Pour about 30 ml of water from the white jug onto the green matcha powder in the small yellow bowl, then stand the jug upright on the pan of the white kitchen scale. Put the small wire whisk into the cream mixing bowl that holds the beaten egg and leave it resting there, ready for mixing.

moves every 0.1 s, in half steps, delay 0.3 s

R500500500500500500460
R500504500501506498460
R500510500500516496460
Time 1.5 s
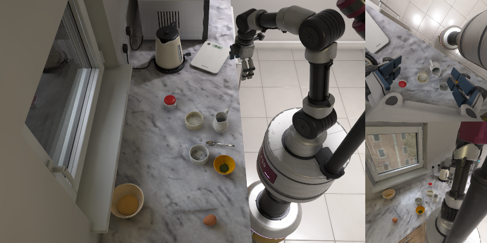C556 R558771503500600500530500404120e600669443

R498516499502522492460
R498516499502524492460
R499518497500528491460
R501520498501534489460
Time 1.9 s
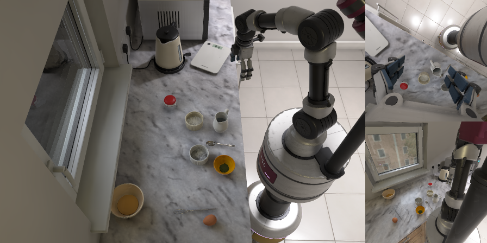C556 R558773503503600501520500402100e598670444

R498524499500536487464
R498524499499536488500
R499524497498538487500
R501524498498538487500
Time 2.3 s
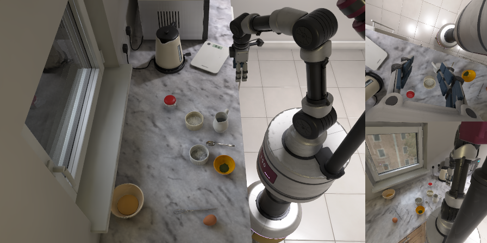C556 R558777502511599500497500400063e594671447

R499524497498538487500
R497524496497538489500
R499524497497538489500
R499524497495538488500
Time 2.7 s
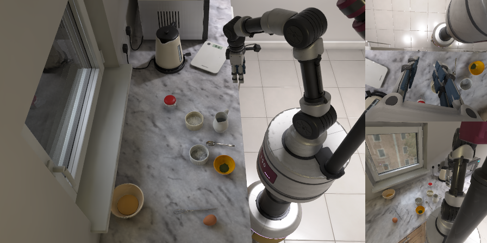C556 R557782502519598494470500405045e589675453

R499524497492536489500
R498524499492536489500
R499524497493538492500
R497524496493538492500
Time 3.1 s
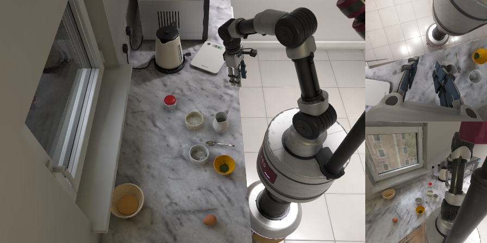C556 R557787501524596484446500416045e584679459

R497524496491538491500
R499526497490538493500
R499526497490538493500
R499524497489538494500
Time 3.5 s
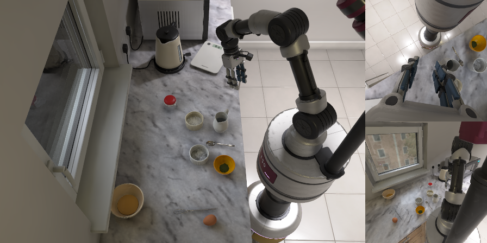C556 R557792501525593472425500434045e581685465

R497524496489538494500
R496524498488538496500
R496524498488538496500
R497524496488538496500
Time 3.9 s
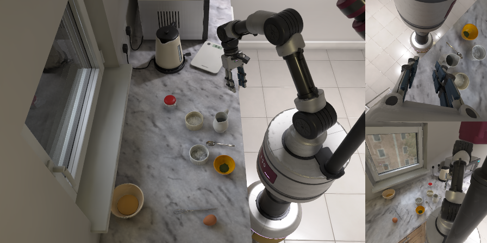C556 R556797500519589459410500457045e580690472

R497524496488538498500
R496522498488536498500
R496524498488538498500
R495524497488538501500
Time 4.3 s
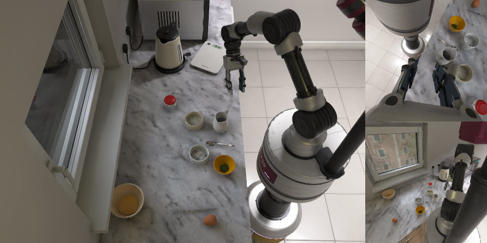C556 R556802499509585448401500483045e581695479

R497524496487538502500
R497522496487538502500
R496524498487536502500
R496522500489536503500
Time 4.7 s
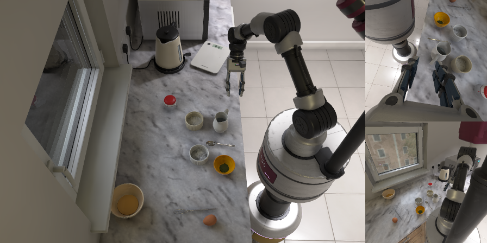C556 R555807499493580440401500511045e585699484

R498520499492532502500
R499516497494526503500
R498514499494522503500
R498514499494522503500
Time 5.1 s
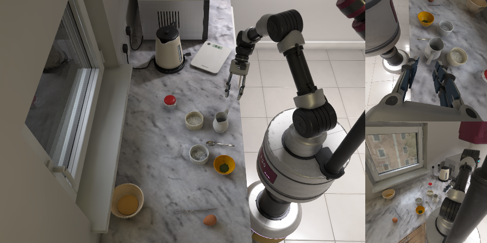C556 R554812499476574437406500535045e589702489

R497510501495516502500
R498506499497508501500
hold
hold
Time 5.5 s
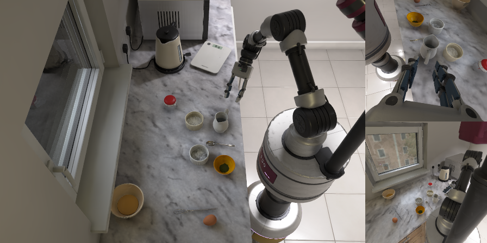C556 R554815498466571439413500549045e592704491

hold
R494510490
R488524480
R482536470
R480540466
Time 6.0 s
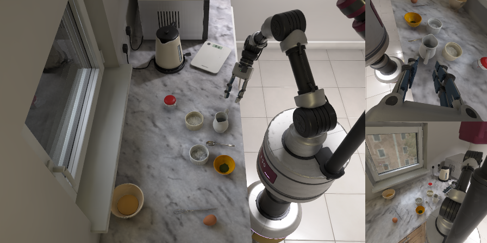C556 R553815498465571439413500550045e591704491

R481538467
R483532473
R488524480
R491518486
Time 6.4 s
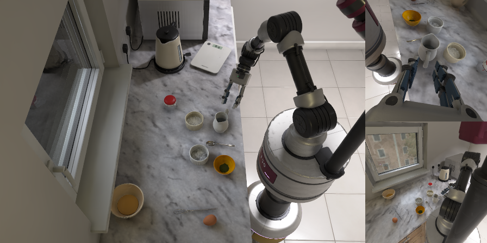C556 R550823492465571438413500550045e587708492

R495508493
hold
hold
R502500501500500500461
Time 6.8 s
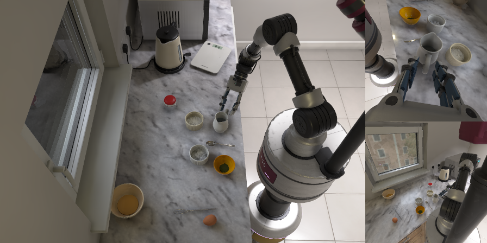C556 R547827488465571439413500550045e585710492

hold
R500500500
hold
hold
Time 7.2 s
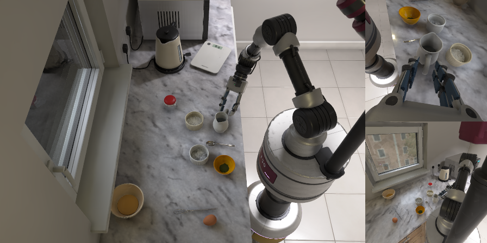C556 R547827488465571439413500550038e585709492

hold
hold
hold
hold
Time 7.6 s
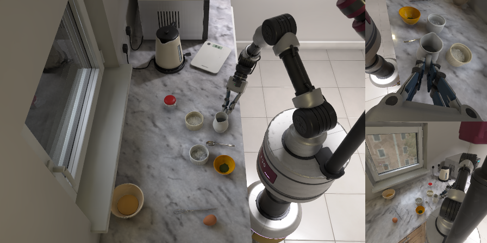C556 R547827488465571439413500550013e585709492

hold
hold
hold
R501482498
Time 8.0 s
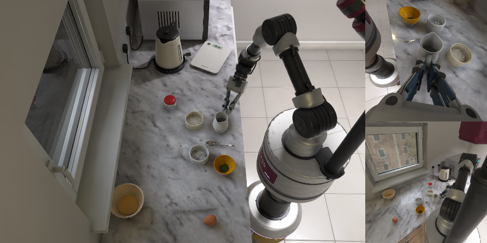C556 R547827488465571439413500550012e585709492

R500460496
R499432488500498500500
R501418478503494499500
R501422448509486496500
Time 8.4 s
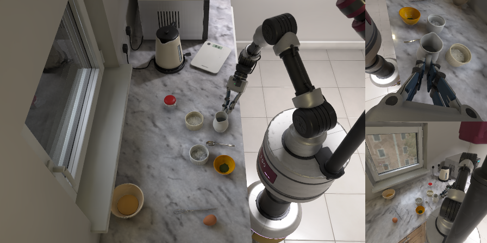C556 R547824488465571439413500550012e585706490

R498438419515478492500
R498460403522476489500
R497476405526478489500
R497488412528482490500
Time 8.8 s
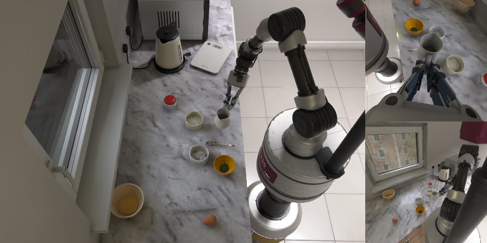C556 R547809478473577442409500542012e585690476

R498492419531484489500
R497496426530486491500
R497498437526488494500
R499500452521492495500
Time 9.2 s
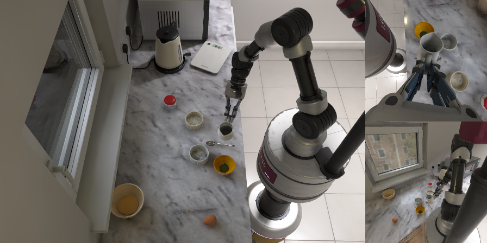C556 R546806459488590459404500529012e583678455

R499500468514494496500
R501498482505498498500
hold
hold
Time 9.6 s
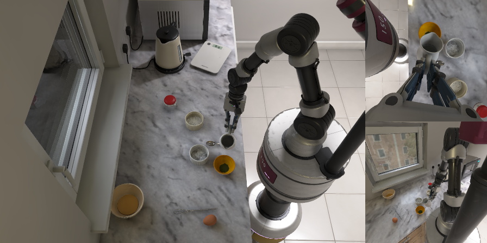C556 R546806448494596474403500522012e584673442

hold
hold
hold
R499502497508498498500
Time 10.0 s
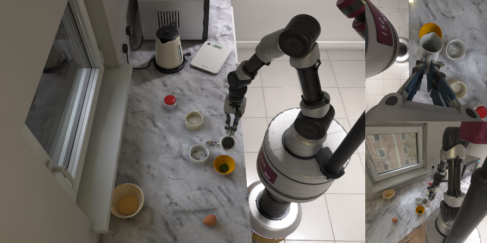C556 R546806447494597475403500522012e584673441

R498508495515498497500
R499512490521500495500
R499514488522502494500
R498512487526500494500
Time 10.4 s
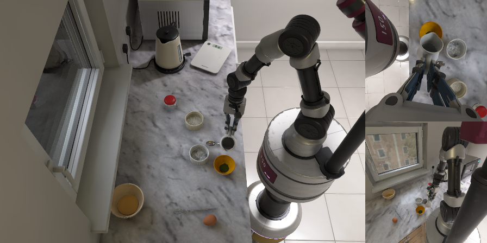C556 R546807447496598481402500522012e583673439

R497510485529500493500
R496506482529500493500
R496502482528500495500
R495498484525500495500
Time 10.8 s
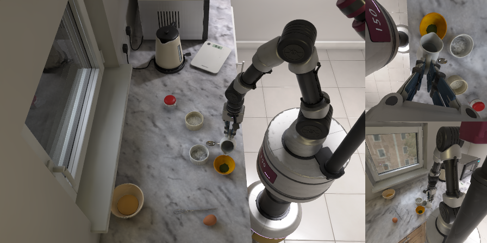C556 R546810444500600500402500522012e580673433

R497496485521502495500
R497496485518502496500
R498494487518500496500
R498494487518500496500
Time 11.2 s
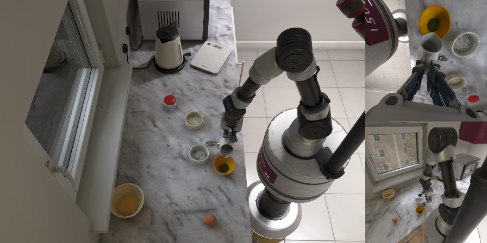C556 R545811441505598518402500522012e577674425

R498494487517500498500
R498496487515500497500
R497496489511500497500
R498496492508500498500
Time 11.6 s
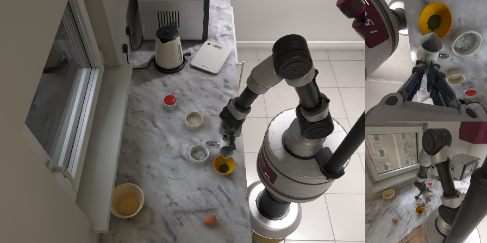C556 R544810438507595531402500522012e575675419

R500496496507500499500
hold
hold
hold
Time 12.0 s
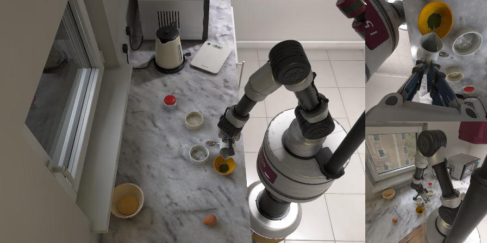C556 R543809436508592538402500522012e573676416

hold
hold
hold
hold
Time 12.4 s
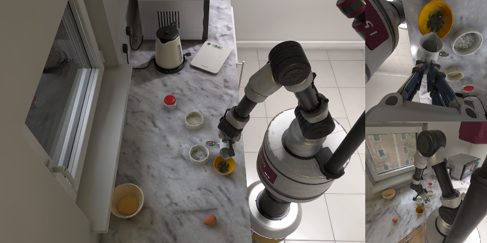C556 R544809436508592538402500522012e573676416

hold
hold
hold
hold
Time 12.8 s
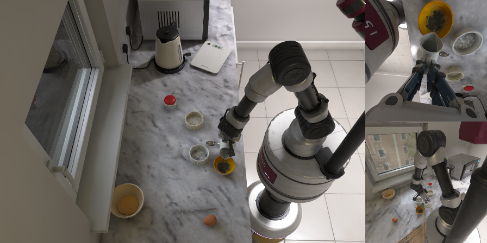C556 R544809436508592538402500522012e573676416

hold
hold
hold
hold
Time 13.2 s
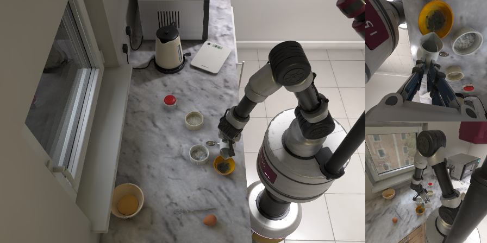C556 R544809436508592538402500522012e573676416

hold
R502502508490500501500
R504504518478500504500
R507504524467500507500
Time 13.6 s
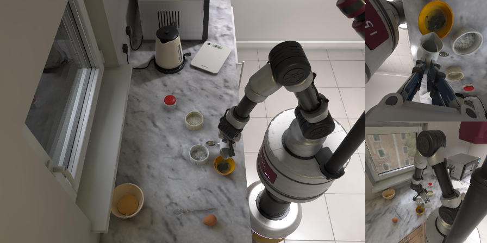C556 R544809436508592538402500522012e573676416

R506500526466500509500
R506496523468500508500
R501490523471500507500
R501488532472502505500
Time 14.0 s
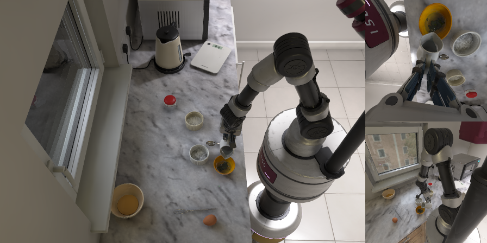C556 R545810441504598518403500522012e577673425

R499486547471504507500
R501486566471508507500
R500486584470510509500
R501486598472512510500
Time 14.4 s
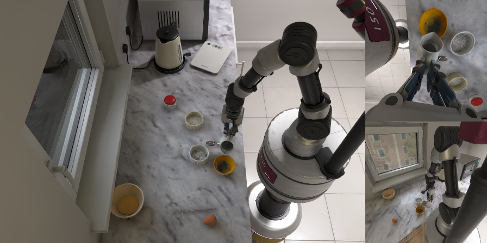C556 R545808448500600497403500524012e582672435

R502488606475514509500
R504490607476516510500
R503492608476516510500
R505494609476518510500
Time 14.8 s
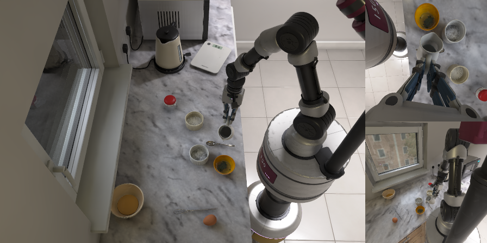C556 R545806467492597476406500533012e584676451

R506496610476520510500
R508498611480524512500
R509500609482526513500
R510502608483528511500
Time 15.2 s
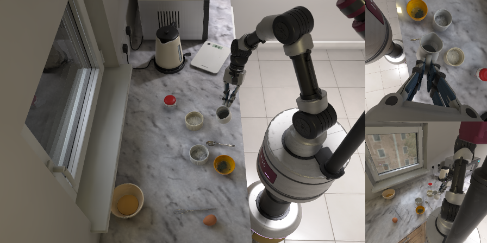C556 R547804490481590461411500545012e586685469

R509506609484528512500
R507508609487532511500
R508510607489534512500
R509510605490536510500
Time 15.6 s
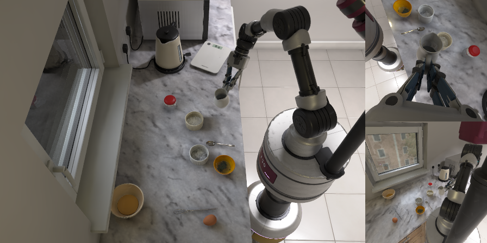C556 R549805513465582455421500561012e592697485

R508510604493536510500
R506510603495538509500
R503508599495538509500
R503508599496540507500
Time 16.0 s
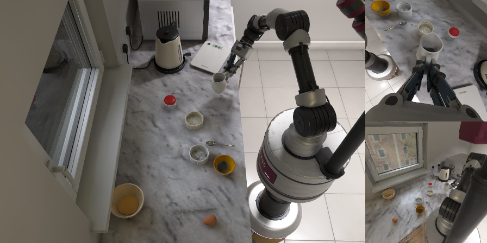C556 R551807535449576459438500579012e598710497

R501508600497540505500
R497506598500540504500
R493504596501538503500
R492504595501538503500
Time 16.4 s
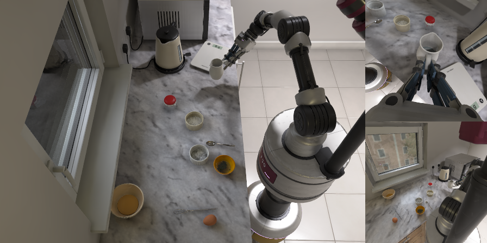C556 R552809556436572473462501593012e603722503

R490508595501538503500
R490516590502538501500
R489526580502534501500
R490540556502522501500
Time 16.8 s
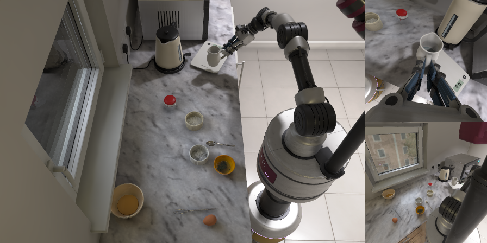C556 R551811576430571491488500599012e605732507

R494550533502512501500
R496544516
R496530507
hold
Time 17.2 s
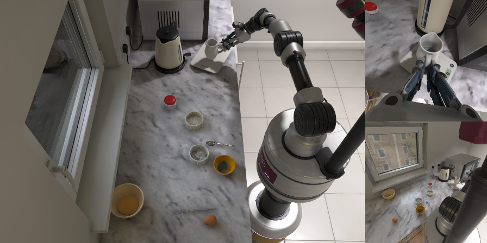C556 R549819588430571503505500600012e604746509

R500504500499500502500
hold
R500500500
hold
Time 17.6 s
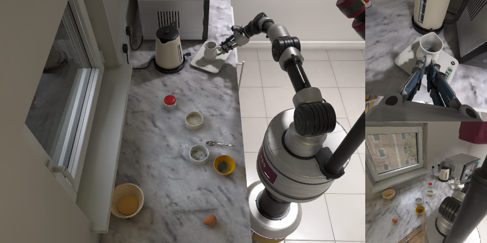C556 R549823589430571504506500600012e604751509

R498502499500500500518
hold
hold
R500500500
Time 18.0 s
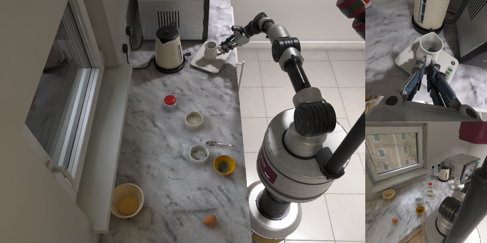C556 R549823589429571504506500600012e604751509

hold
hold
hold
hold
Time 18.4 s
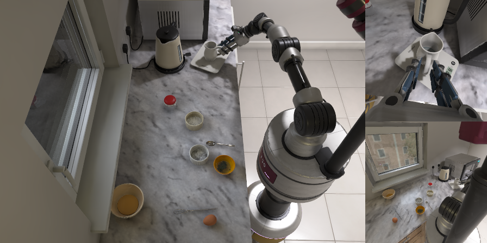C556 R549823589429571504506500600030e604752509

R516484500
R534466496500498500500
R546446482499494497500
R542444459499486493500
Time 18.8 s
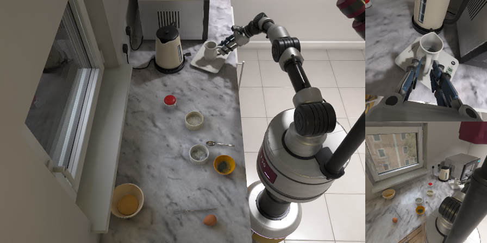C556 R550822589429571504506500600030e604750509

R520458433499474488500
R496478414500466487500
R481490405501462485500
R477490404502462483500
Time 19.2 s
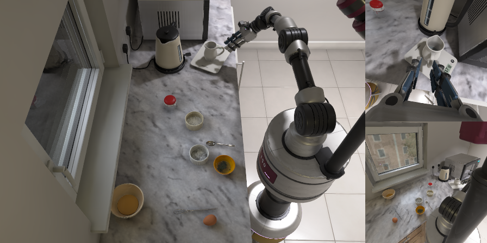C556 R557813584431573500499500600030e608738508

R478490402502462483500
R480492403504462484500
R480492403504460484500
R477492404506460485500
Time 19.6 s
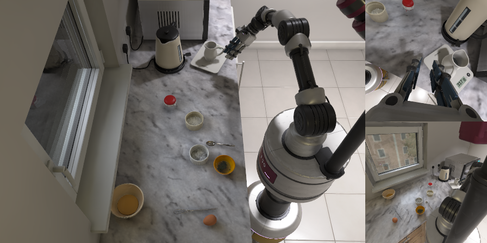C556 R554810565442580485474499597030e603722503

R477492404508462486500
R479492404508462486500
R481490405508462486500
R481492405508462489500
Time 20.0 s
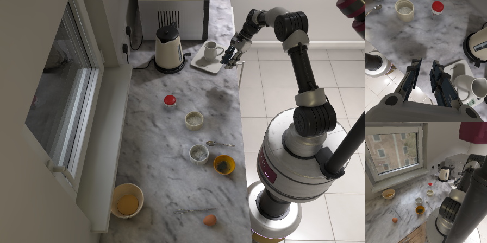C556 R549808542458587474446499584030e595706494

R480494403509462491500
R481494401509462491500
R481494404509462491500
R481496404509462491500
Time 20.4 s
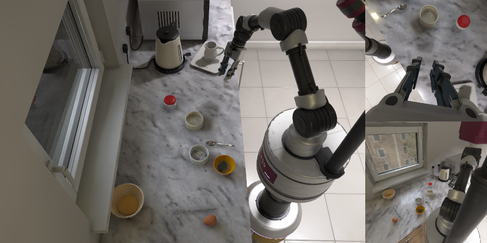C556 R545806522473592471425499567030e588696483

R482498402510462494500
R483498400510462494500
R483498400509460496500
R483500400509460496500
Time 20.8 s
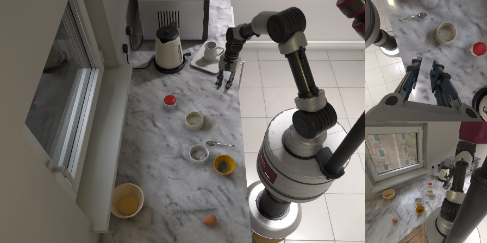C556 R541806502486595473410500544030e582687471

R484502398508462498500
R485504397507462499500
R484504396509462500500
R484504396509460500500
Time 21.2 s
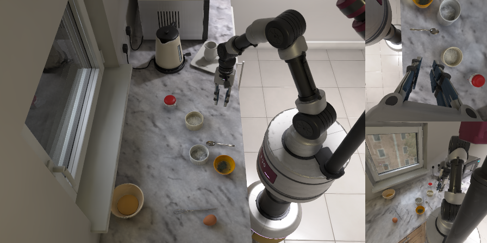C556 R538806481496597477401500517030e578681458

R485506397506460501500
R486508395504460500500
R487508393504462500500
R485508392505462503500
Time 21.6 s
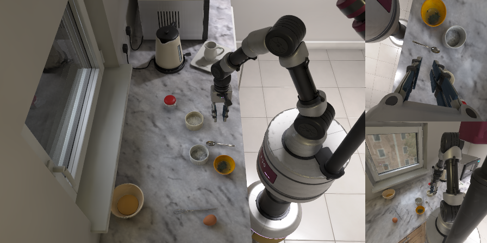C556 R534807459502599484401500488030e575678445

R488510391505462503500
R487512393504460502500
R487512393503460504500
R485512392503462504500
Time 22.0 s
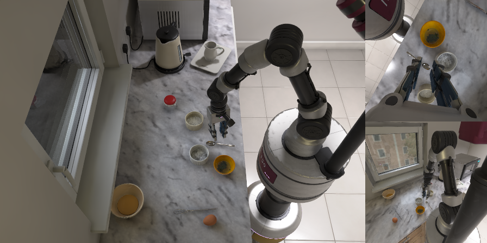C556 R532809437505599490408501461030e572677432

R488510391503462504500
R485510392503460504500
R484510394503460504500
R483512393500462504500
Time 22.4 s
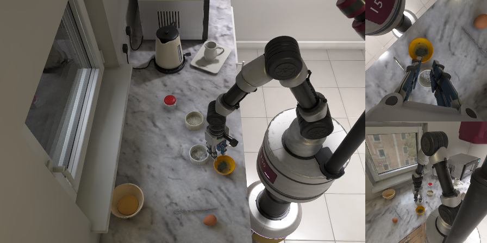C556 R529811417505600494420501439030e570677423

R485512392500462504500
R484510394502462505500
R487510402502464505500
R487510414500470504500
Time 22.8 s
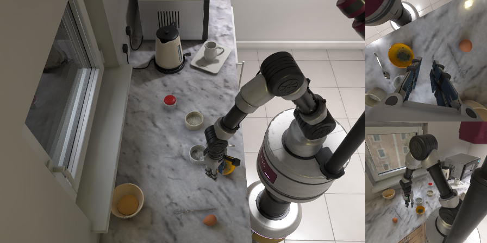C556 R526814392503600498444500417030e567681406

R490508433499476502500
R492504452499482502500
R495502472499490502500
hold
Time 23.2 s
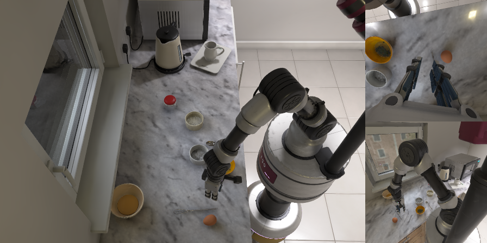C556 R524815374501600500464501407030e566684396

R499500497
hold
hold
hold
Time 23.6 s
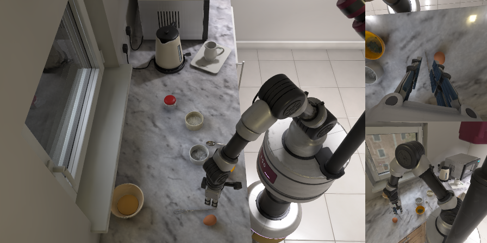C556 R523816370500600500468500405030e566685394

R499506502500492500488
R499514502500486500500
R500520500500480500500
R500522500500476500500
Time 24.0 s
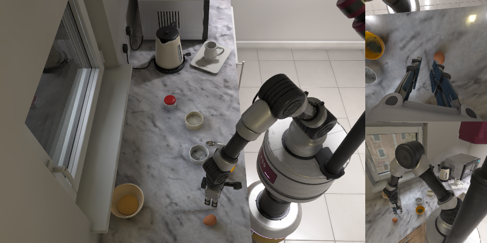C556 R523816370500600500469500405030e565685394

R500526500500472500500
R499530502500468500500
R497536501500466500500
R499544502500468500500
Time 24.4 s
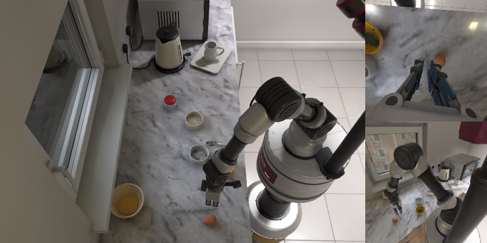C556 R523821370500600500486500401018e563688392

R500554500500478500500
R500562500500488500500
R500560500
R500550500
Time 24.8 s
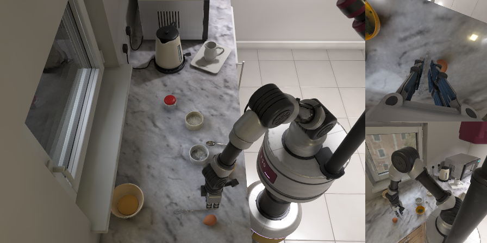C556 R523830370500600500507500400018e558694389

R500534500
R500522500
R500512500
hold
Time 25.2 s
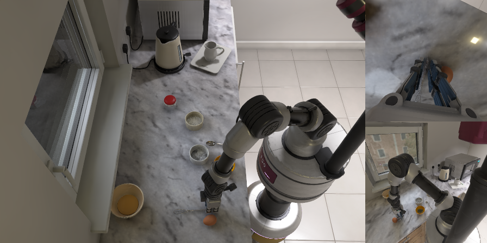C556 R523840370500600500509500400018e552701386

hold
R500500500500500500482
hold
hold
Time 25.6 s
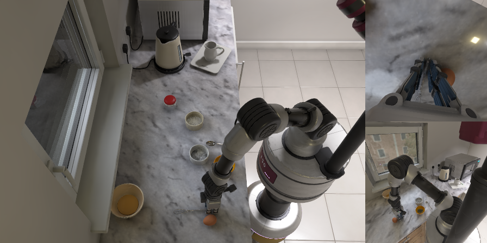C556 R523842370500600500509500400018e552702386

hold
hold
hold
hold
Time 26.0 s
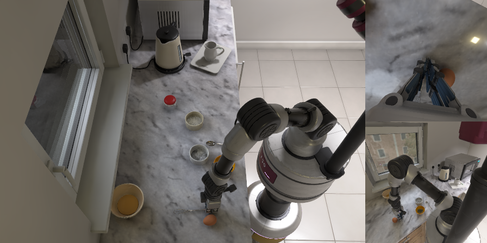C556 R523842370500600500509500400007e552702386

hold
hold
hold
hold
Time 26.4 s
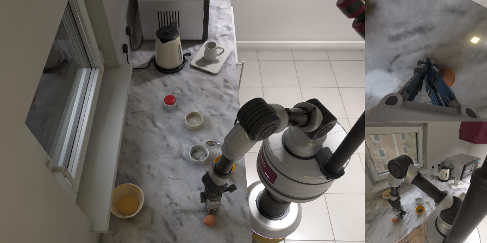C556 R523842370500600500509500400006e552702386

hold
R498478499498502499500
R495454497499504497500
R488428493497506496500
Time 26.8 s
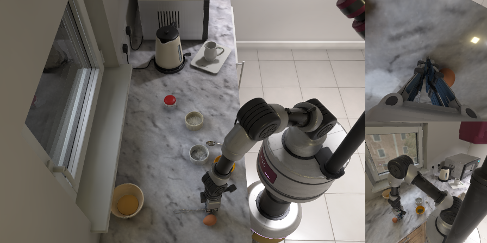C556 R523842370500600500509500400006e552702386

R481414490497510494500
R464412483492520489500
R452420476490526485500
R440438472488530484500
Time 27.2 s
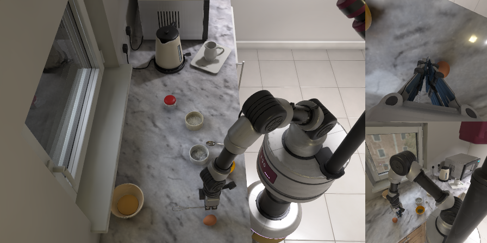C556 R520829369502600498504498400006e557694390

R434454471485532485500
R430464474484534487500
R431468476484534487500
R429468475483534489500
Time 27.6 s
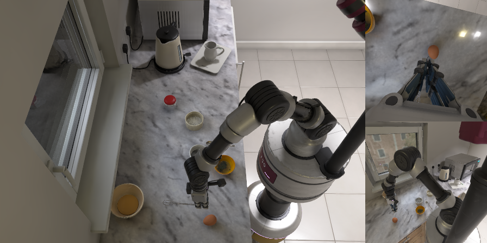C556 R509814364512599489483491402006e555694395

R426472476482534488500
R426474478482534491500
R424478482482534491500
R424482484481534492500
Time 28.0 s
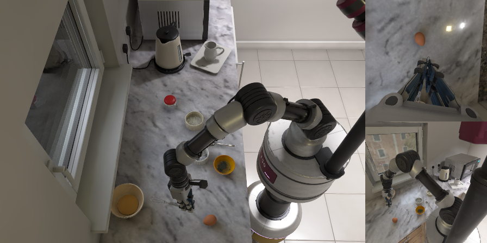C556 R496808360516596476462483409006e550698397

R423488486480534494500
R421492487482534495500
R420498489482534495500
R419504490481534497500
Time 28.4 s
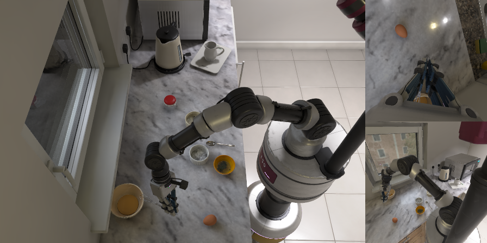C556 R478804356514590458437475426006e541709401

R421508494480534499500
R427512497482532499500
R436514497485528499500
R446514498488524501500
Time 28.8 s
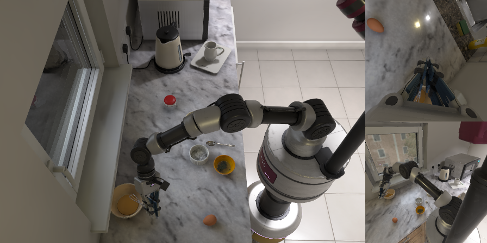C556 R462804354505583445421469447006e534721404

R462512500493518501500
R479506500
R494502499
R500502500499500502500
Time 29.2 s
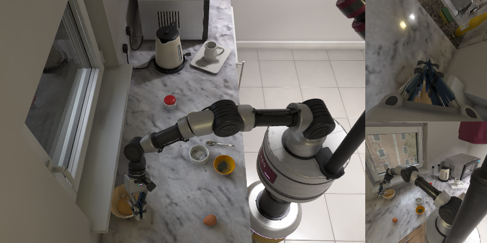C556 R451807353496578438413466464006e530731407

hold
hold
R498520504
R494540506
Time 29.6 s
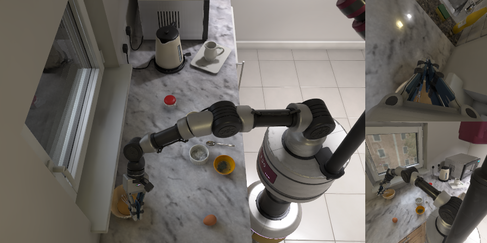C556 R450807353494578437413465465006e530732407

R493554508
R493550508
R496540507
R496528507
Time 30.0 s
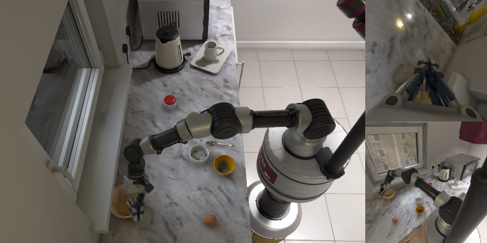C556 R449813354495578437413465465006e529737407

R498514504
hold
hold
R500500500
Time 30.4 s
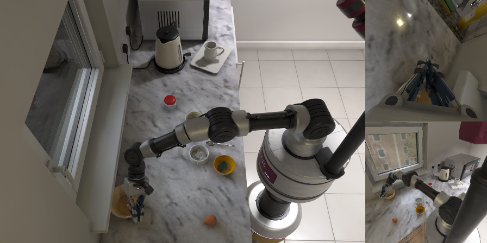C556 R448820356494577437413465465006e528742408

R500500500500500500540
R500500500500500500540
R500500500500500500540
R500500500500500500540
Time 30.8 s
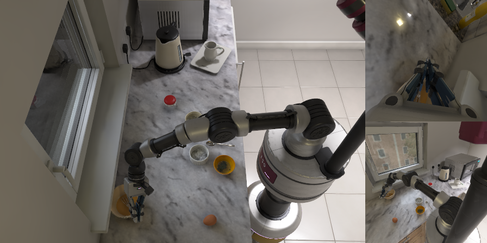C556 R448820356494578437413465465007e528742408

R500502500500500500536
R500500500
hold
hold
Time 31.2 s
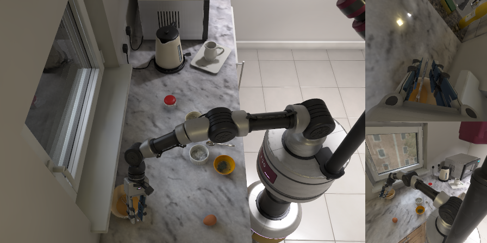C556 R448820355494578437413465465036e528742408

hold
hold
R501498503
R501488510
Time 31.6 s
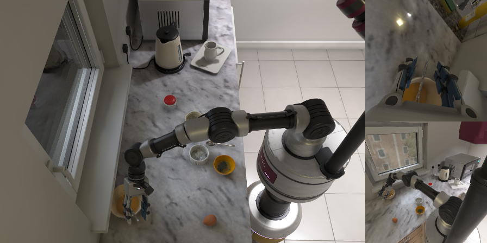C556 R448820355494578437413465465055e528742408

R502472522
R510452528
R520438531
R531422530
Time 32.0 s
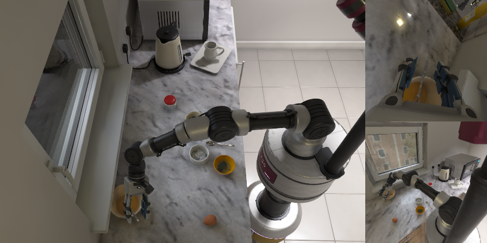C556 R448817358494578437413465465055e528739409

R538416530501500498500
R539418525
R534428521
R528444515
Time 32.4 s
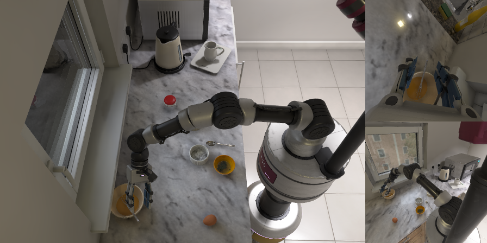C556 R453805363494577437413465465055e531726411

R521458511
R511480506
hold
hold
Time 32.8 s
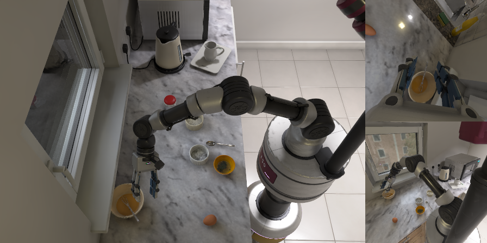C556 R460790368494578437413465465055e539708414

R500500500
hold
hold
hold
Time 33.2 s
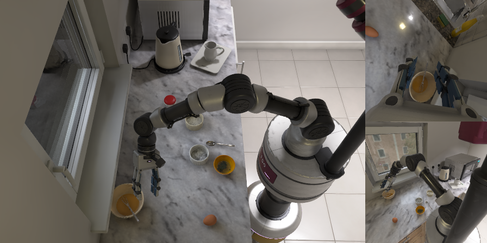C556 R461789368495578437413466465055e540707415

hold
hold
hold
hold
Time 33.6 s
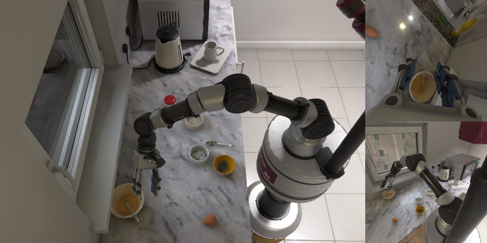C556 R461789368495578437413466465055e540707415

hold
hold
hold
hold
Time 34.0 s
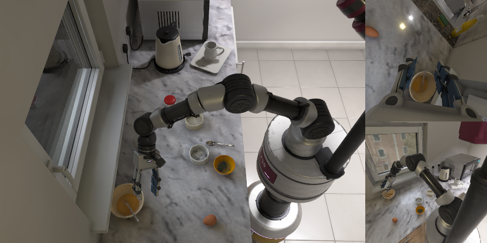C556 R461789368495578437413466465055e540707415

hold
hold
hold
hold
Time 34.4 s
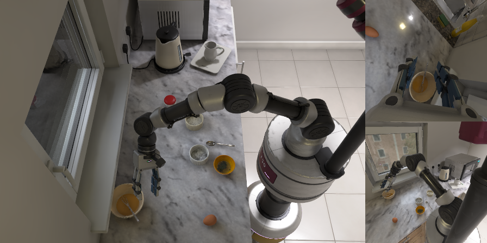C556 R461789368495578437413466465055e540707415

done
